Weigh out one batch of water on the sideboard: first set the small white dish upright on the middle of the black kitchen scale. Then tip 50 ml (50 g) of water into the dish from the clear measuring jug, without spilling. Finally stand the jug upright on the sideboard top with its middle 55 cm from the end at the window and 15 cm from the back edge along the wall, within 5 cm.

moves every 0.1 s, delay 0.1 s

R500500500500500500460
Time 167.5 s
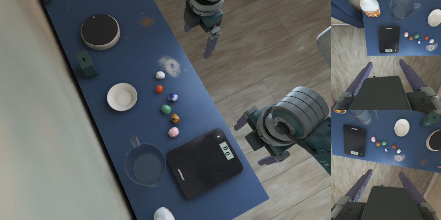C573 R521652344500600500450500586080e547583392 L547651277500600500450500586080e586594237

R499498500499502500460 L499500498500499500500
R498496500497505500460 L497500495500498500500
R497492500494509501500 L494500491500497500500
R495489500491513501460 L491500487500495500500
R494486500489516501460 L489501483500493500500
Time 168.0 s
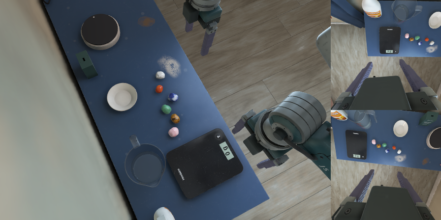C573 R520650344499600495457504590064e548582394 L546651275500600500447500585080e586594237

R493486500489517501460 L488501479500492500500
R493487500489516501466 L488502477500492500500
R492488500489516502500 L489502476500491500500
R490491501490516502500 L491502476500490500500
R487494502490516501500 L494502475499490500500
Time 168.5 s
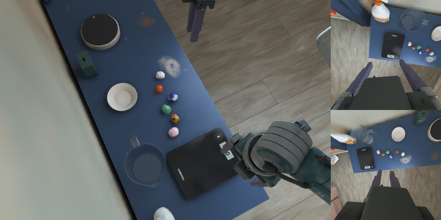C573 R516643344492597477484522596019e556578399 L540652264500600501435500576080e586592234

R485498502489517501500 L497503475499490501500
R483501503489517501500 L501504476500491501500
R482505503490516501500 L507505476500491500500
R478508503490516502500 L511506477500491500500
R476513503489516502500 L514506478500491500500
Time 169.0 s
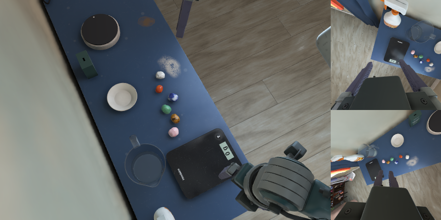C573 R509643345483592464508538592017e565582398 L539653253500600500425500566080e590591229

R474516504489517502500 L516506479500491500500
R471520505490516501500 L514506482500492500500
R469524506490516501500 L513505485500494500500
R466528506489517502500 L510504488500496500500
R466529506489517502500 L507503492500497500500
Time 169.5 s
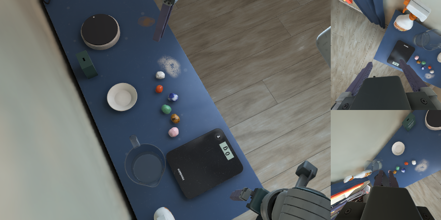C573 R494653348468583453533556576017e565590393 L547656243500600500416500554080e598592224

R465529506490516502500 L504502496500498500500
R465529507490516502500
R471525506492514501500 L500500499
R478520505494511501500
R486511503497507501500
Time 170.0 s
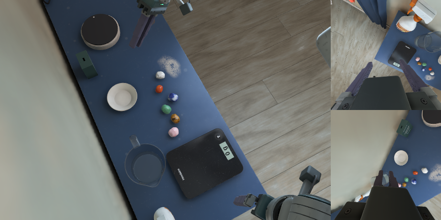C573 R478667351453573450549568555017e557599380 L548657241500600500415500552080e601592222

R494505502
R498501501500501500500
hold
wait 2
R500503500e500503500 L500503500e498501498
R500508500e500508500 L501508500e498506498
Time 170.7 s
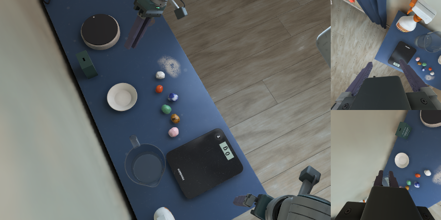C573 R475669352451572451551570551017e554600377 L548657241500600500415500552080e600592222

R500514500e500514501 L501514500e499513499
R500519500e500519501 L500518500e499519500
R500523500e499522499 L500523500e499523501
R500528500e497524496 L500528500e499524502
R500527500e497523496 L500528500e499524502
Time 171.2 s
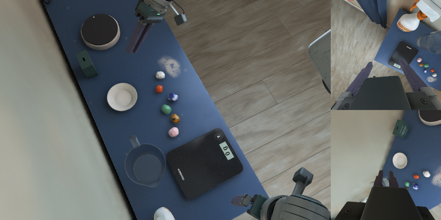C573 R475677352451572451551569551017e554608377 L548665241500600500415500552080e600599222

R500524500e499522498 L500524500e499522501
R500521501e501521501 L500520500e499521500
R500521500e500522501 L500520500e499521500
R500522500e500522500 L500522500e499522500
R500522500e500522500 L500522500e499522500
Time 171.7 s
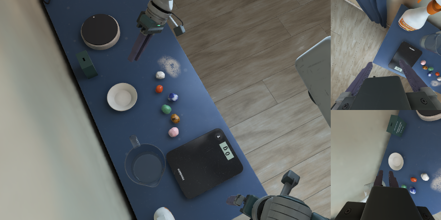C573 R475688352451572451551570551017e553619376 L548676241500600500415500552080e600610222

R500522501e500522500 L500522500e499522501
R500521500e500522501 L500521500e499522500
R500522500e500522500 L500522500e499522501
R500522500e500522500 L500521500e499522500
R500522500e500522500 L500522500e499522500
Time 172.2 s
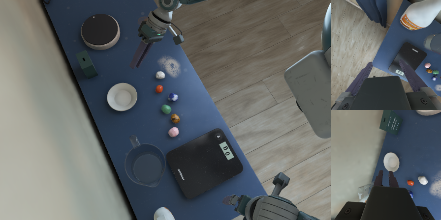C573 R475700352451572451551569551017e553630376 L548688241500600500415500552080e600621222

R500522500e500522500 L500522500e500522500
R500522500e500522500 L500522500e500522500
R500521500e500522501 L500521500e500522500
R500521500e501522501 L500521500e499522500
R500522500e500522500 L500522500e499522500
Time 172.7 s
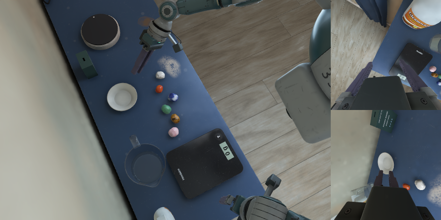C573 R475711352451572451551570551017e553641376 L548699241500600500415500552080e600632222

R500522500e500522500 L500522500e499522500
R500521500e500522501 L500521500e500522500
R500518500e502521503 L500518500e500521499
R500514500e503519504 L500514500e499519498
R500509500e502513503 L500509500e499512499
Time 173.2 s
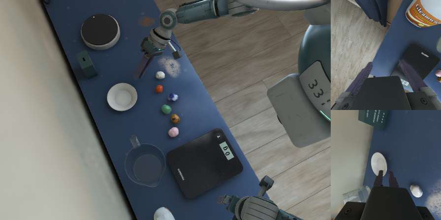C573 R475721352451572451551569551017e554652376 L548709241500600500415500552080e600643222

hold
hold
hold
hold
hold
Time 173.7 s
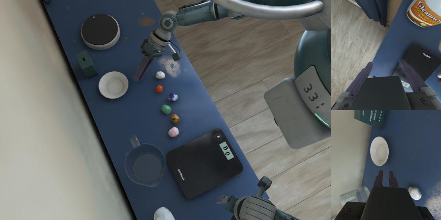C573 R475723352451572451551569551017e554655377 L548711241500600500415500552080e600646222

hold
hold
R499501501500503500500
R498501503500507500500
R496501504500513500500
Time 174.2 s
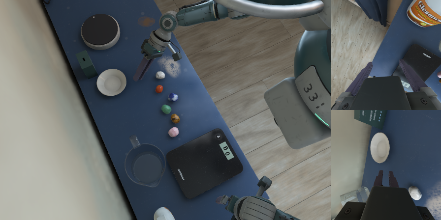C573 R475724352450572451551570550017e554655377 L548712241500600500415500552080e600646222

R495500505500516500500
R494500506500518500500
R494500507500518500500
R494500506500519500500
R494500506500518500500
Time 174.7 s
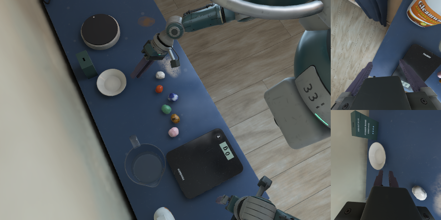C573 R473724354441572464562569537017e559657376 L548712241500600500415500552080e600646222

R495500505500515500500
R496500505500511500500
R498500503500507500500
R499500502500504500500
hold
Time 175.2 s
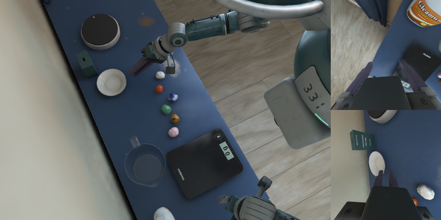C573 R471724357433572481569569520017e563661369 L548712241500600500415500552080e600646222

hold
hold
R492508497
R485515494
R480517493
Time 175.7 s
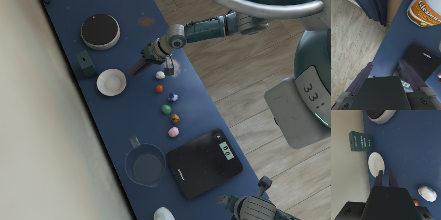C573 R469726357433572482570569519017e562661368 L548712241500600500415500552080e600646222

R482514495
R486510497
R491507498
hold
hold
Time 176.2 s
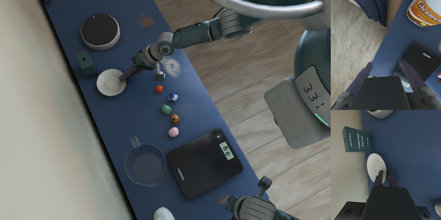C573 R462731355433572482569569519017e550659364 L548712241500600500415500552080e600646222

R500500500
hold
hold
R500500500500500500484
hold
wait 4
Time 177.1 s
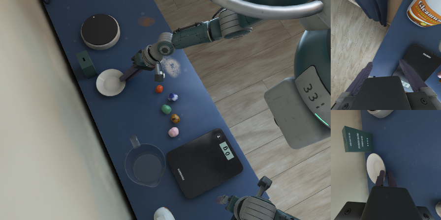C573 R462731355433572482569569519010e549659364 L548712241500600500415500552080e600646222

R500495499
R500485499
R500478500
R499474501
R500479501
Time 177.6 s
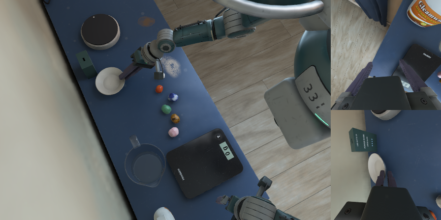C573 R462725354433572482570569519010e552660365 L548712241500600500415500552080e600646222

R500489500
hold
hold
hold
R509499491500496501500
R519499481500492501500
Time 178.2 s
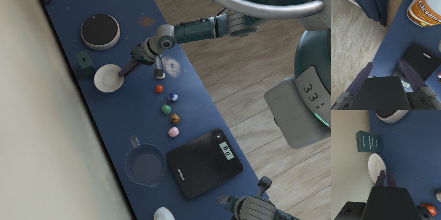C573 R462721355433572482570569519010e554660366 L548712241500600500415500552080e600646222

R532500469500487500500
R539499463499483500500
R545498458499481500500
R546498457500481500500
R547498456500480500500e522497510
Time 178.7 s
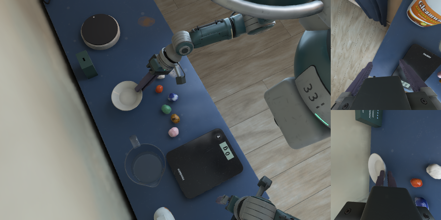C573 R479721338440572465562569536010e566661369 L548712241500600500415500552080e600646222

R546498457499480500500e518496510
R547498457499480500500e515496508
R546497457499480500500
R546497457500480500500
R547497458500480500500
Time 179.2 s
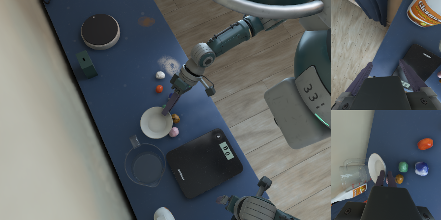C573 R502719316455572447547569555010e576660372 L548712241500600500415500552080e600646222

R547497457500480500500
R547497458499481500500
R547498458499481500500
R544500461499482500500
R533509471500486500500
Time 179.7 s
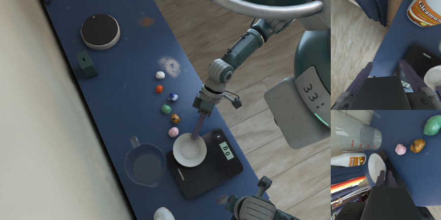C573 R526718294474572435526569567010e580660370 L548712241500600500415500552080e600646222

R520519483500491500500
R508521493
R502516498
R500508501
R500503501
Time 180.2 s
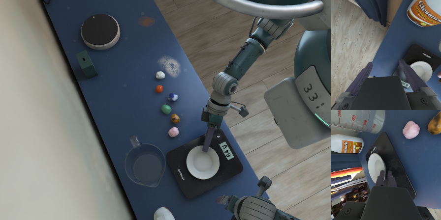C573 R533726287481571432518570569010e578662366 L548712241500600500415500552080e600646222

hold
hold
R500502501502500499510
R500502501502500499507
hold
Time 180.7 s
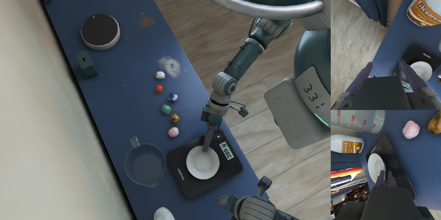C573 R533726288482571432518570569010e578662367 L548712241500600500415500552080e600646222

R500501500501500500500
R500499501
R502492507
R503484514
R500475517502501501500
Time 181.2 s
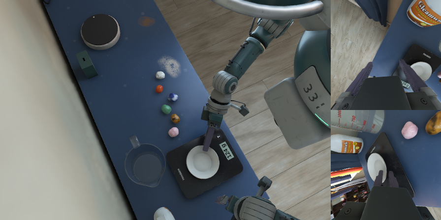C573 R533724289482572433518569570017e579662367 L548712241500600500415500552080e600646222

R494469514506501502500
R483464505511503504500
R473462496516505505500
R467463491518506506500
R467465491519506506500
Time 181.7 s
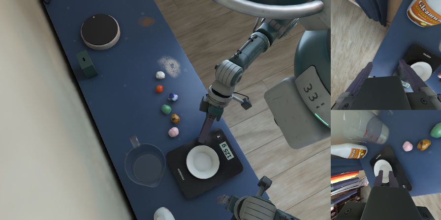C573 R526708293475581447519558580017e581661366 L548712241500600500415500552080e600646222

R468471492519506506500
R468476492519506506500
R469483492519506506500
R468488492519506506500
R469493492518506506500
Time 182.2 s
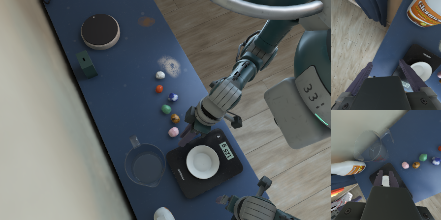C573 R510695289462590479523532592017e565665344 L548712241500600500415500552080e600646222

R469496492518506506500
R474497493515505505500
R480498494512503504500
R488499497508502503500
R493500498504501502500
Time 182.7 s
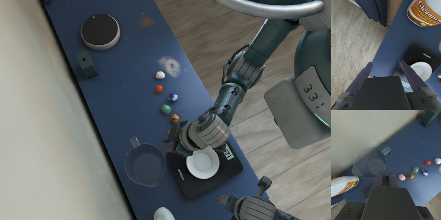C573 R497694285454589506529509595017e552659327 L548712241500600500415500552080e600646222

R497500499
hold
R500500500
hold
hold
R497507500500500500517
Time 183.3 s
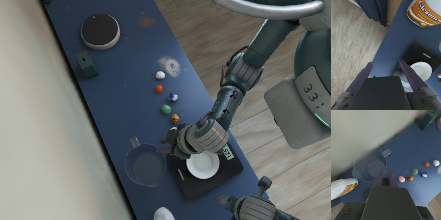C573 R496693285453588508530507595017e551658326 L548712241500600500415500552080e600646222

R494513501
R491520502500501500500
R488523502
R486527503
R484529503
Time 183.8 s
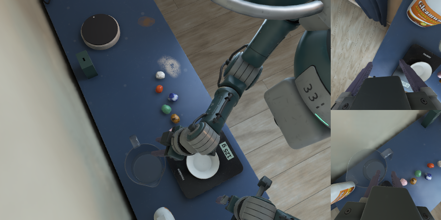C573 R492702286453588509531507595034e550658326 L548712241500600500415500552080e600646222

R485528503
R488523502
R492515501
R495509500
hold
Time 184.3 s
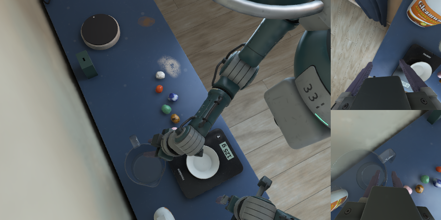C573 R486713287453588509531507595034e547657326 L548712241500600500415500552080e600646222

hold
hold
hold
R500500500500500500466
hold
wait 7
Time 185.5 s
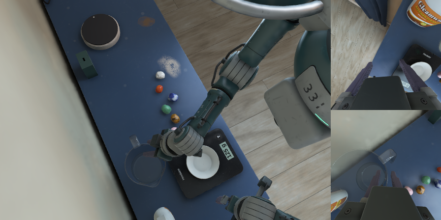C573 R485714287453588508531507595026e547657326 L548712241500600500415500552080e600646222

hold
hold
hold
R500497501
R500491501
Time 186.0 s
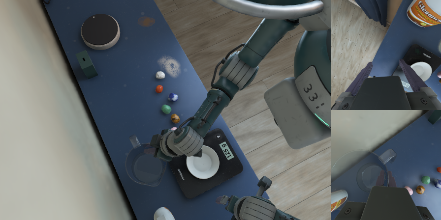C573 R485714287453588509531507595009e547657326 L548712241500600500415500552080e600646222

R500482500
R498475498e496499503
R499474498
R499478499
R499485499
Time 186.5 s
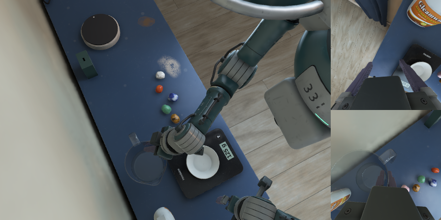C573 R486706287454588509531506595009e546656327 L548712241500600500415500552080e600646222

R499493500
hold
hold
hold
hold
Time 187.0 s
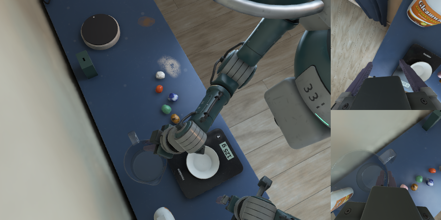C573 R486703287454588509531506595009e546656327 L548712241500600500415500552080e600646222

hold
R499498498
hold
hold
hold
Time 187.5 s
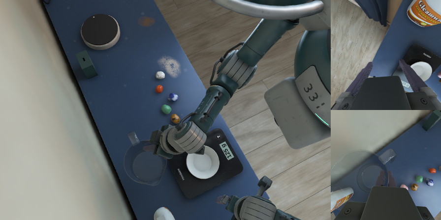C573 R486703287454588509531506595009e546656326 L548712241500600500415500552080e600646222

R499498499499498501500
R499497498499495502500
R500496496500491502500
R501496495501489503500
R501495494502486504500
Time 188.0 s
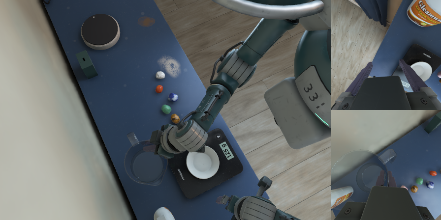C573 R485702286452587507525506597009e546657328 L548712241500600500415500552080e600646222

R501495494502484504500
R500494493502483504500
R500494493502484504500
R501494493503483505500
R502495494502483505500
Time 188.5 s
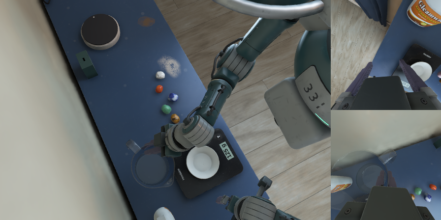C573 R486700284446584498500503600009e546658333 L548712241500600500415500552080e600646222

R502495494502483505500
R502495494502484505500
R502494493502484506500
R503495493501485506500
R504496495501485506500
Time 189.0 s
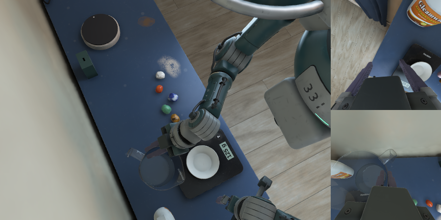C573 R487698280441579485469495595009e546660339 L548712241500600500415500552080e600646222

R504496495500485506500
R504496495500484506500
R504496494500485507500
R504495495500485507500
R505496495500486507500
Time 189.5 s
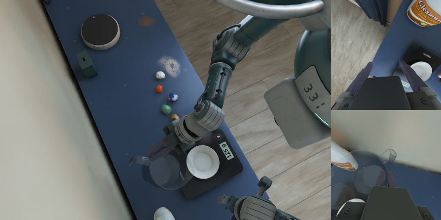C573 R489697278439573470446488583009e545660347 L548712241500600501415500552080e600646222

R505496496500486507500e494497517
R505496495500486507500
R505496495500485507500
R505497495500486508500
R506499496499487509500
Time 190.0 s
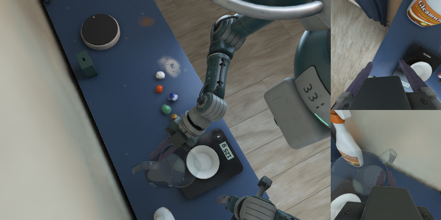C573 R492695275439566455429480567009e543659355 L548712241500600500415500552080e600646222

R506500497499490509500
R504502499498493510500
R503503499497496510500
R503505501497498510500
R503505501497499509500
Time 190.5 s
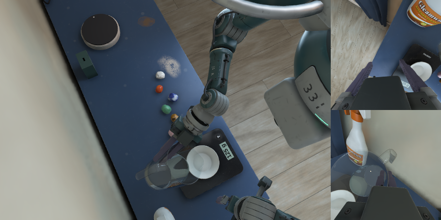C573 R494696274437554445424467556009e546659361 L548712241500600500415500552080e600646222

R502505501497500509500
R502505500497500509500
R502504500498500507500
R502504500498500505500
R501502501498500504500
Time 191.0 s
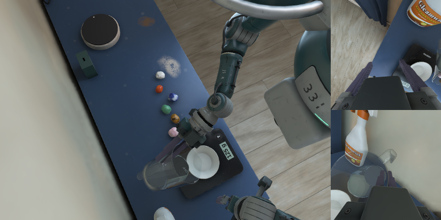C573 R495699274430542443429459557009e555662360 L548712241500600500415500552080e600646222

R501502500498500504500
R501500500
hold
hold
hold
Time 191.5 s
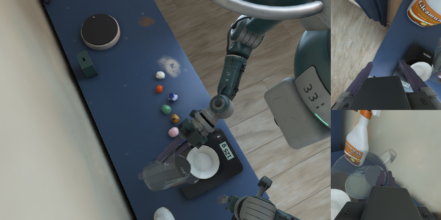C573 R496701274427537442431455557009e559663359 L548712241500600500415500552080e600646222

hold
hold
hold
hold
R500498500
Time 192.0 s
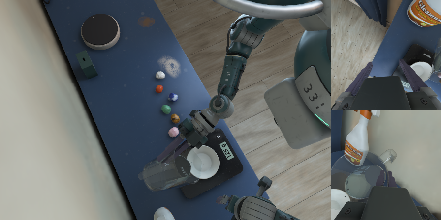C573 R496701274428537442431455557009e558663359 L548712241500600500415500552080e600646222

hold
hold
hold
hold
hold
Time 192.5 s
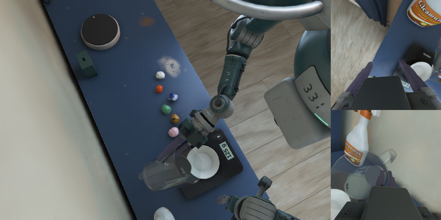C573 R496701274428537442431455557009e558663359 L548712241500600500415500552080e600646222

hold
hold
hold
R500498500499500502500
R501499501499500503500
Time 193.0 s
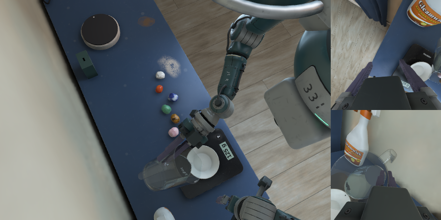C573 R496701274428537442431455557009e558663359 L548712241500600500415500552080e600646222

R502499501499500504500
R502499501499500505500
R501500501499500506500
R502500501499499505500
R502500502499499504500
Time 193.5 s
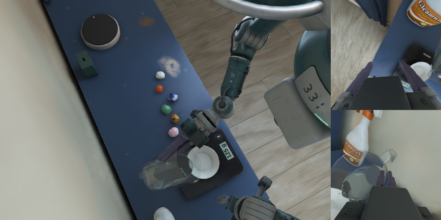C573 R497701275425531442435450558009e562664358 L548712241500600500415500552080e600646222

R502499501498500504500
R502499500498500504500
R502499500498500503500
R501499500499500502500
R501499500499500502500
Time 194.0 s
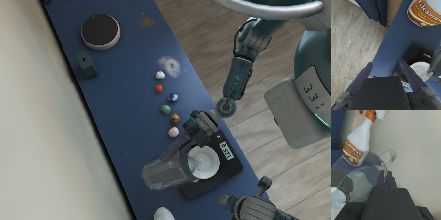C573 R498701275424525441438447558009e564664358 L548712241500600500415500552080e600646222

hold
R500498500499500501500
hold
hold
hold
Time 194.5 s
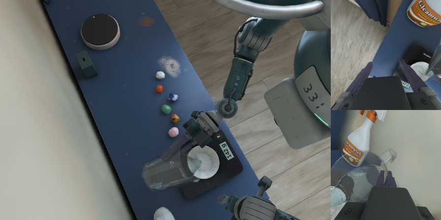C573 R498701275423523441439446558009e564664357 L548712241500600500415500552080e600646222

hold
hold
hold
hold
hold
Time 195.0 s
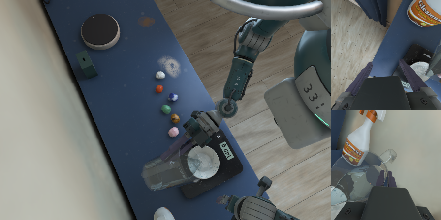C573 R498701275423523441439446558009e564664357 L548712241500600500415500552080e600646222

hold
hold
hold
hold
hold
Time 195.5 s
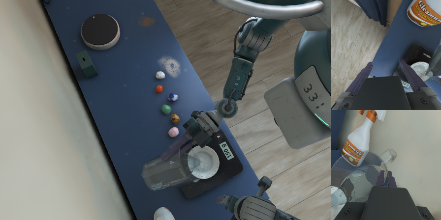C573 R498701275423523441439446558009e564664357 L548712241500600500415500552080e600646222

hold
hold
hold
hold
hold
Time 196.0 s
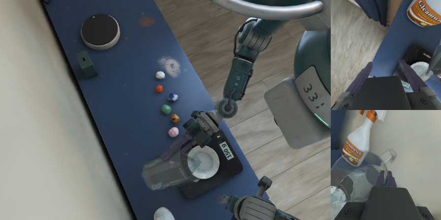C573 R498701275423523441439446558009e564664357 L548712241500600500415500552080e600646222

hold
R500499500499500501500
hold
R500499500499500502500
hold
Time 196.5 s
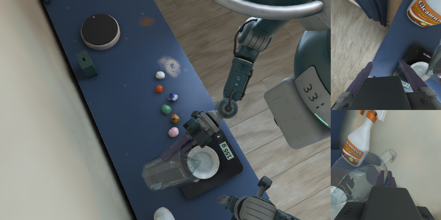C573 R498701275423523441439446558009e564664357 L548712241500600500415500552080e600646222

hold
R500498500
hold
hold
hold
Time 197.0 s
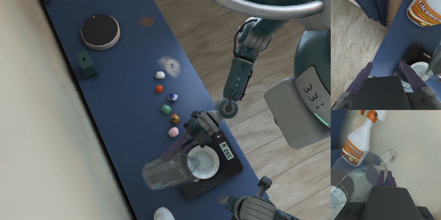C573 R498701276423522441440445558009e564664357 L548712241500600500415500552080e600646222

hold
hold
hold
hold
hold
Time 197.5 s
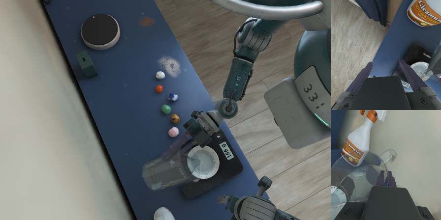C573 R498701276423522441440445558009e564664357 L548712241500600500415500552080e600646222

hold
hold
hold
hold
R498499500500500498500
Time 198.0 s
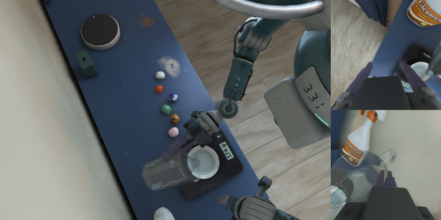C573 R498701276423522441440445558009e564664357 L548712241500600500415500552080e600646222

R497498499500500496500
R495497499501501494500
R496497499501500493500
R496497499501500493500
R496497499501500495500
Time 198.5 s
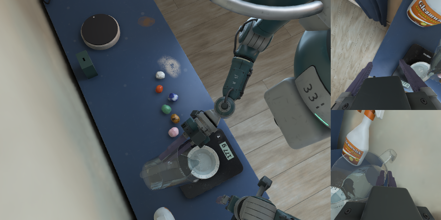C573 R497701275424530442436449557009e564664358 L548712241500600500415500552080e600646222

R498498498500500496500
hold
R499499500499500499500
hold
R499499500500500500500
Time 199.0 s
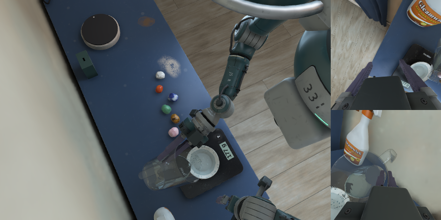C573 R496701275427535442432453556009e561664359 L548712241500600500415500552080e600646222

hold
hold
hold
hold
hold
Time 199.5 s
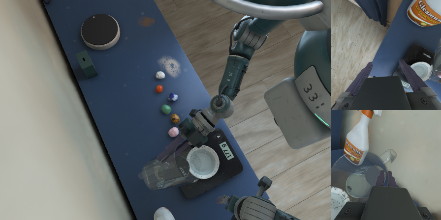C573 R496701275427536442432452556009e561664359 L548712241500600500415500552080e600646222

hold
hold
hold
hold
hold
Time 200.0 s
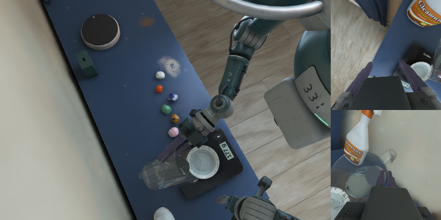C573 R496701275427536442432452556009e561664359 L548712241500600500415500552080e600646222

R499496500500500497500
R498494499501500494500
R496490499501500491500
R496490499502500489500
R495489499502500488500
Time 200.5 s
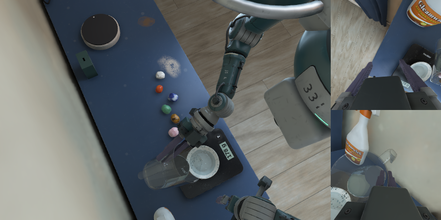C573 R496700275429541443430456555009e556663360 L548712241500600500415500552080e600646222

R495489500503500487500
R492490507503502486500
R487492517502503486500
R480498531501506486500
R476502543502508486500
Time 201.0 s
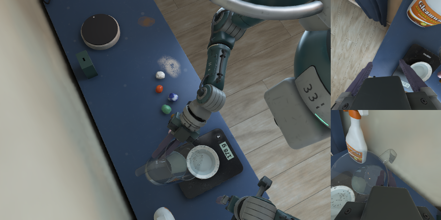C573 R493696277441560446421470554009e543657363 L548712241500600500415500552080e600646222

R472505550502509487500
R472506550502509488500
R472506551501509488500
R473506551501509489500
R473506552501509490500
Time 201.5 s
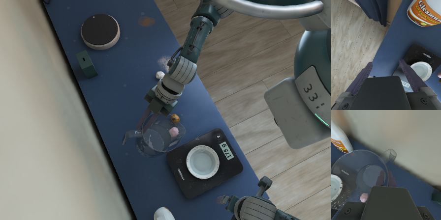C573 R480698301451576456424488564009e536646375 L548712241500600501415500552080e600646222

R474507552501509490500
R475506552500509491500
R476507552500509492500
R476507551500509492500
R476507551500509492500
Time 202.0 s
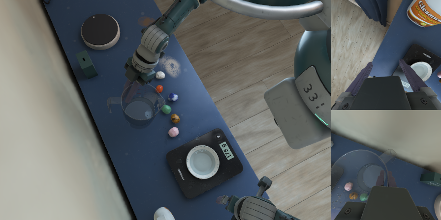C573 R469702324458583463432499574009e533636383 L548712241500600500415499552080e600646222

R477507548500509493500
R481510543500508494500
R487515528499505496500
R494519514
R499518504
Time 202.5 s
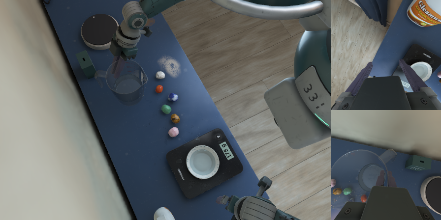C573 R458708349463588468444506582009e530636380 L548712241500600500415500552080e600646222

R500513501
R500505500
hold
hold
hold
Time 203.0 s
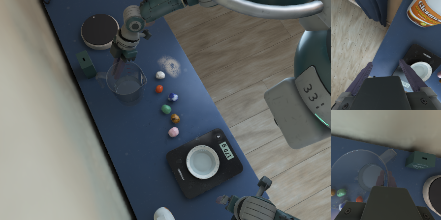C573 R457713350464588468444506583009e530639376 L548712241500600500415500552080e600646222

hold
hold
hold
hold
hold
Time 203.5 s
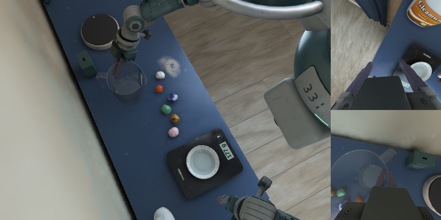C573 R457713350463588468444506583009e530639377 L548712241500600500415500552080e600646222

hold
R500501500500500499525
hold
hold
hold
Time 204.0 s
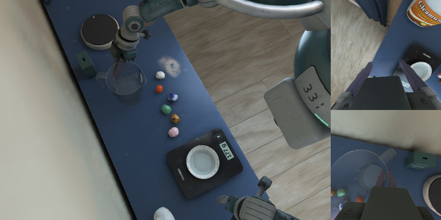C573 R457714350464588469444507583009e529639376 L548712241500600500415500552080e600646222

hold
hold
hold
hold
R501496501
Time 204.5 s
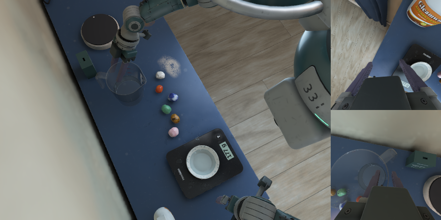C573 R457714350464588468444507583034e529639376 L548712241500600500415500552080e600646222

R504488504
R508478509
R513469512
R515464513500500500500
R515462513
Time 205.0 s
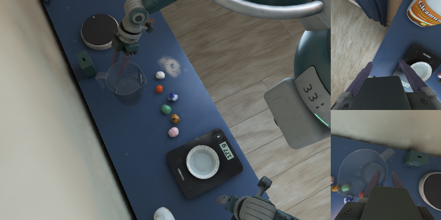C573 R460706353464588469444507583034e532633385 L548712241500600500415500552080e600646222

R512463510
R508467506
R504475502
R502485500
R500492500
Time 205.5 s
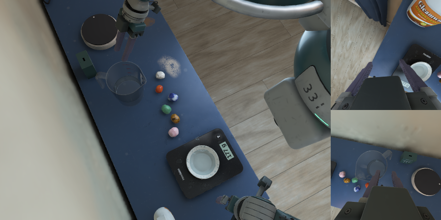C573 R466689357464588469444506583034e535616395 L548712241500600500415500552080e600646222

hold
hold
hold
hold
hold
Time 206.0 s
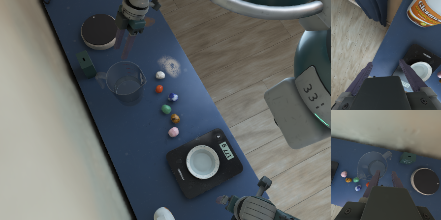C573 R466687357464588469444507583034e535614395 L548712241500600500415500552080e600646222

R501501500
hold
hold
hold
hold
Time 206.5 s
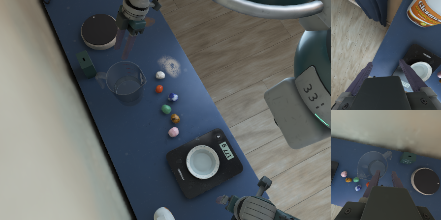C573 R466687357464588469444507583034e535614395 L548712241500600500415500552080e600646222

hold
hold
hold
hold
hold
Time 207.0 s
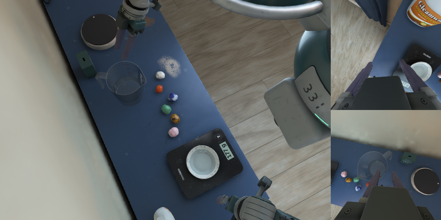C573 R466687357464588469444507583034e535614395 L548712241500600500415500552080e600646222

hold
hold
hold
hold
hold
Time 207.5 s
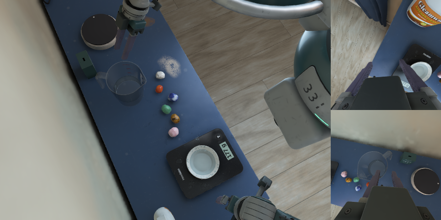C573 R466687357464588469444507583034e535614395 L548712241500600500415500552080e600646222

hold
hold
hold
hold
hold
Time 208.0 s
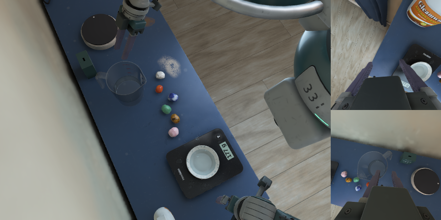C573 R466687357464588469444507583034e535614395 L548712241500600500415500552080e600646222

hold
hold
hold
hold
hold
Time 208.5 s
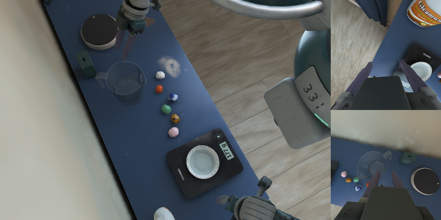C573 R466687357464588469444507583034e535614395 L548712241500600500415500552080e600646222

hold
hold
hold
hold
hold
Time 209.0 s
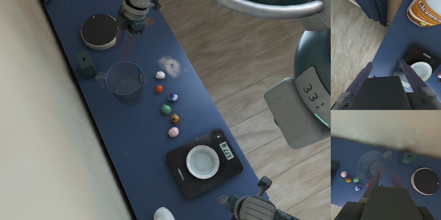C573 R466687357464588469444507583034e535614395 L548712241500600500415500552080e600646222

hold
hold
hold
hold
hold
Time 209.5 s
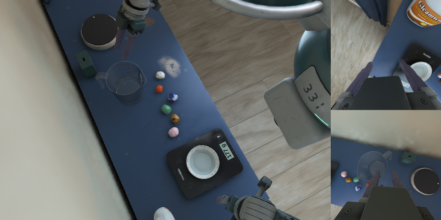C573 R466687357464588469444507583034e535614395 L548712241500600500415500552080e600646222

hold
hold
hold
hold
hold
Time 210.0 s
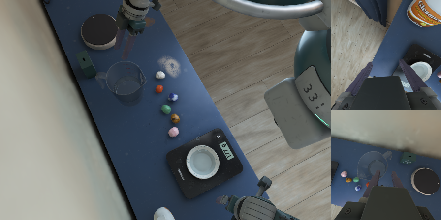C573 R466687357464588469444507583034e535614395 L548712241500600500415500552080e600646222

hold
hold
hold
hold
hold
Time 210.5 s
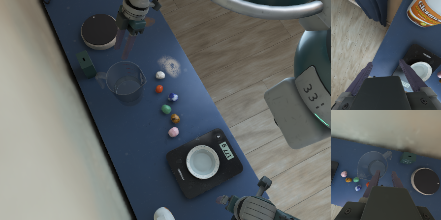C573 R466687357464588469444507583034e535614395 L548712241500600500415500552080e600646222

hold
hold
hold
hold
hold
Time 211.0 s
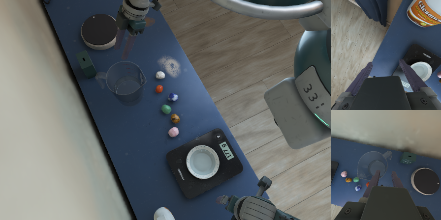C573 R466687357464588469444507583034e535614395 L548712241500600500415500552080e600646222

hold
hold
hold
hold
hold
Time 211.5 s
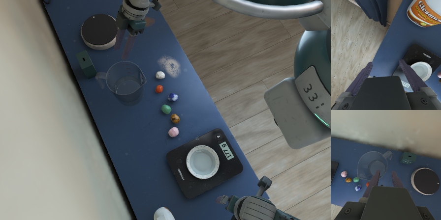C573 R466687357464588469444507583034e535614395 L548712241500600500415500552080e600646222

hold
hold
hold
hold
hold
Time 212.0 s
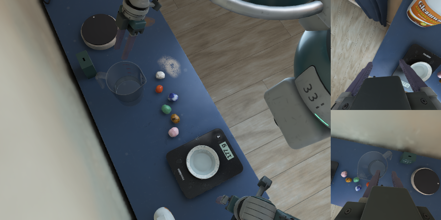C573 R466687357464588469444507583034e535614395 L548712241500600500415500552080e600646222

hold
hold
hold
hold
hold
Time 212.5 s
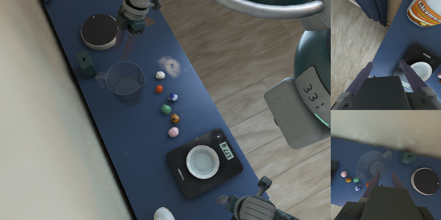C573 R466687357464588469444507583034e535614395 L548712241500600500415500552080e600646222

hold
hold
hold
hold
hold
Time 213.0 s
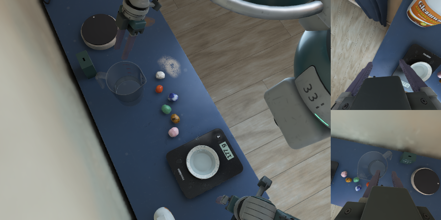C573 R466687357464588469444507583034e535614395 L548712241500600500415500552080e600646222

hold
hold
hold
hold
hold
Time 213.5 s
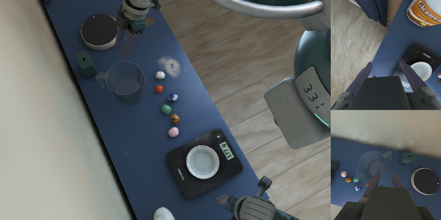C573 R466687357464588469444507583034e535614395 L548712241500600500415500552080e600646222

hold
hold
hold
hold
hold
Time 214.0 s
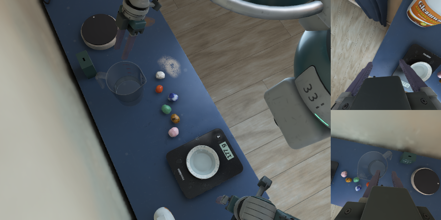C573 R466687357464588469444507583034e535614395 L548712241500600500415500552080e600646222

done
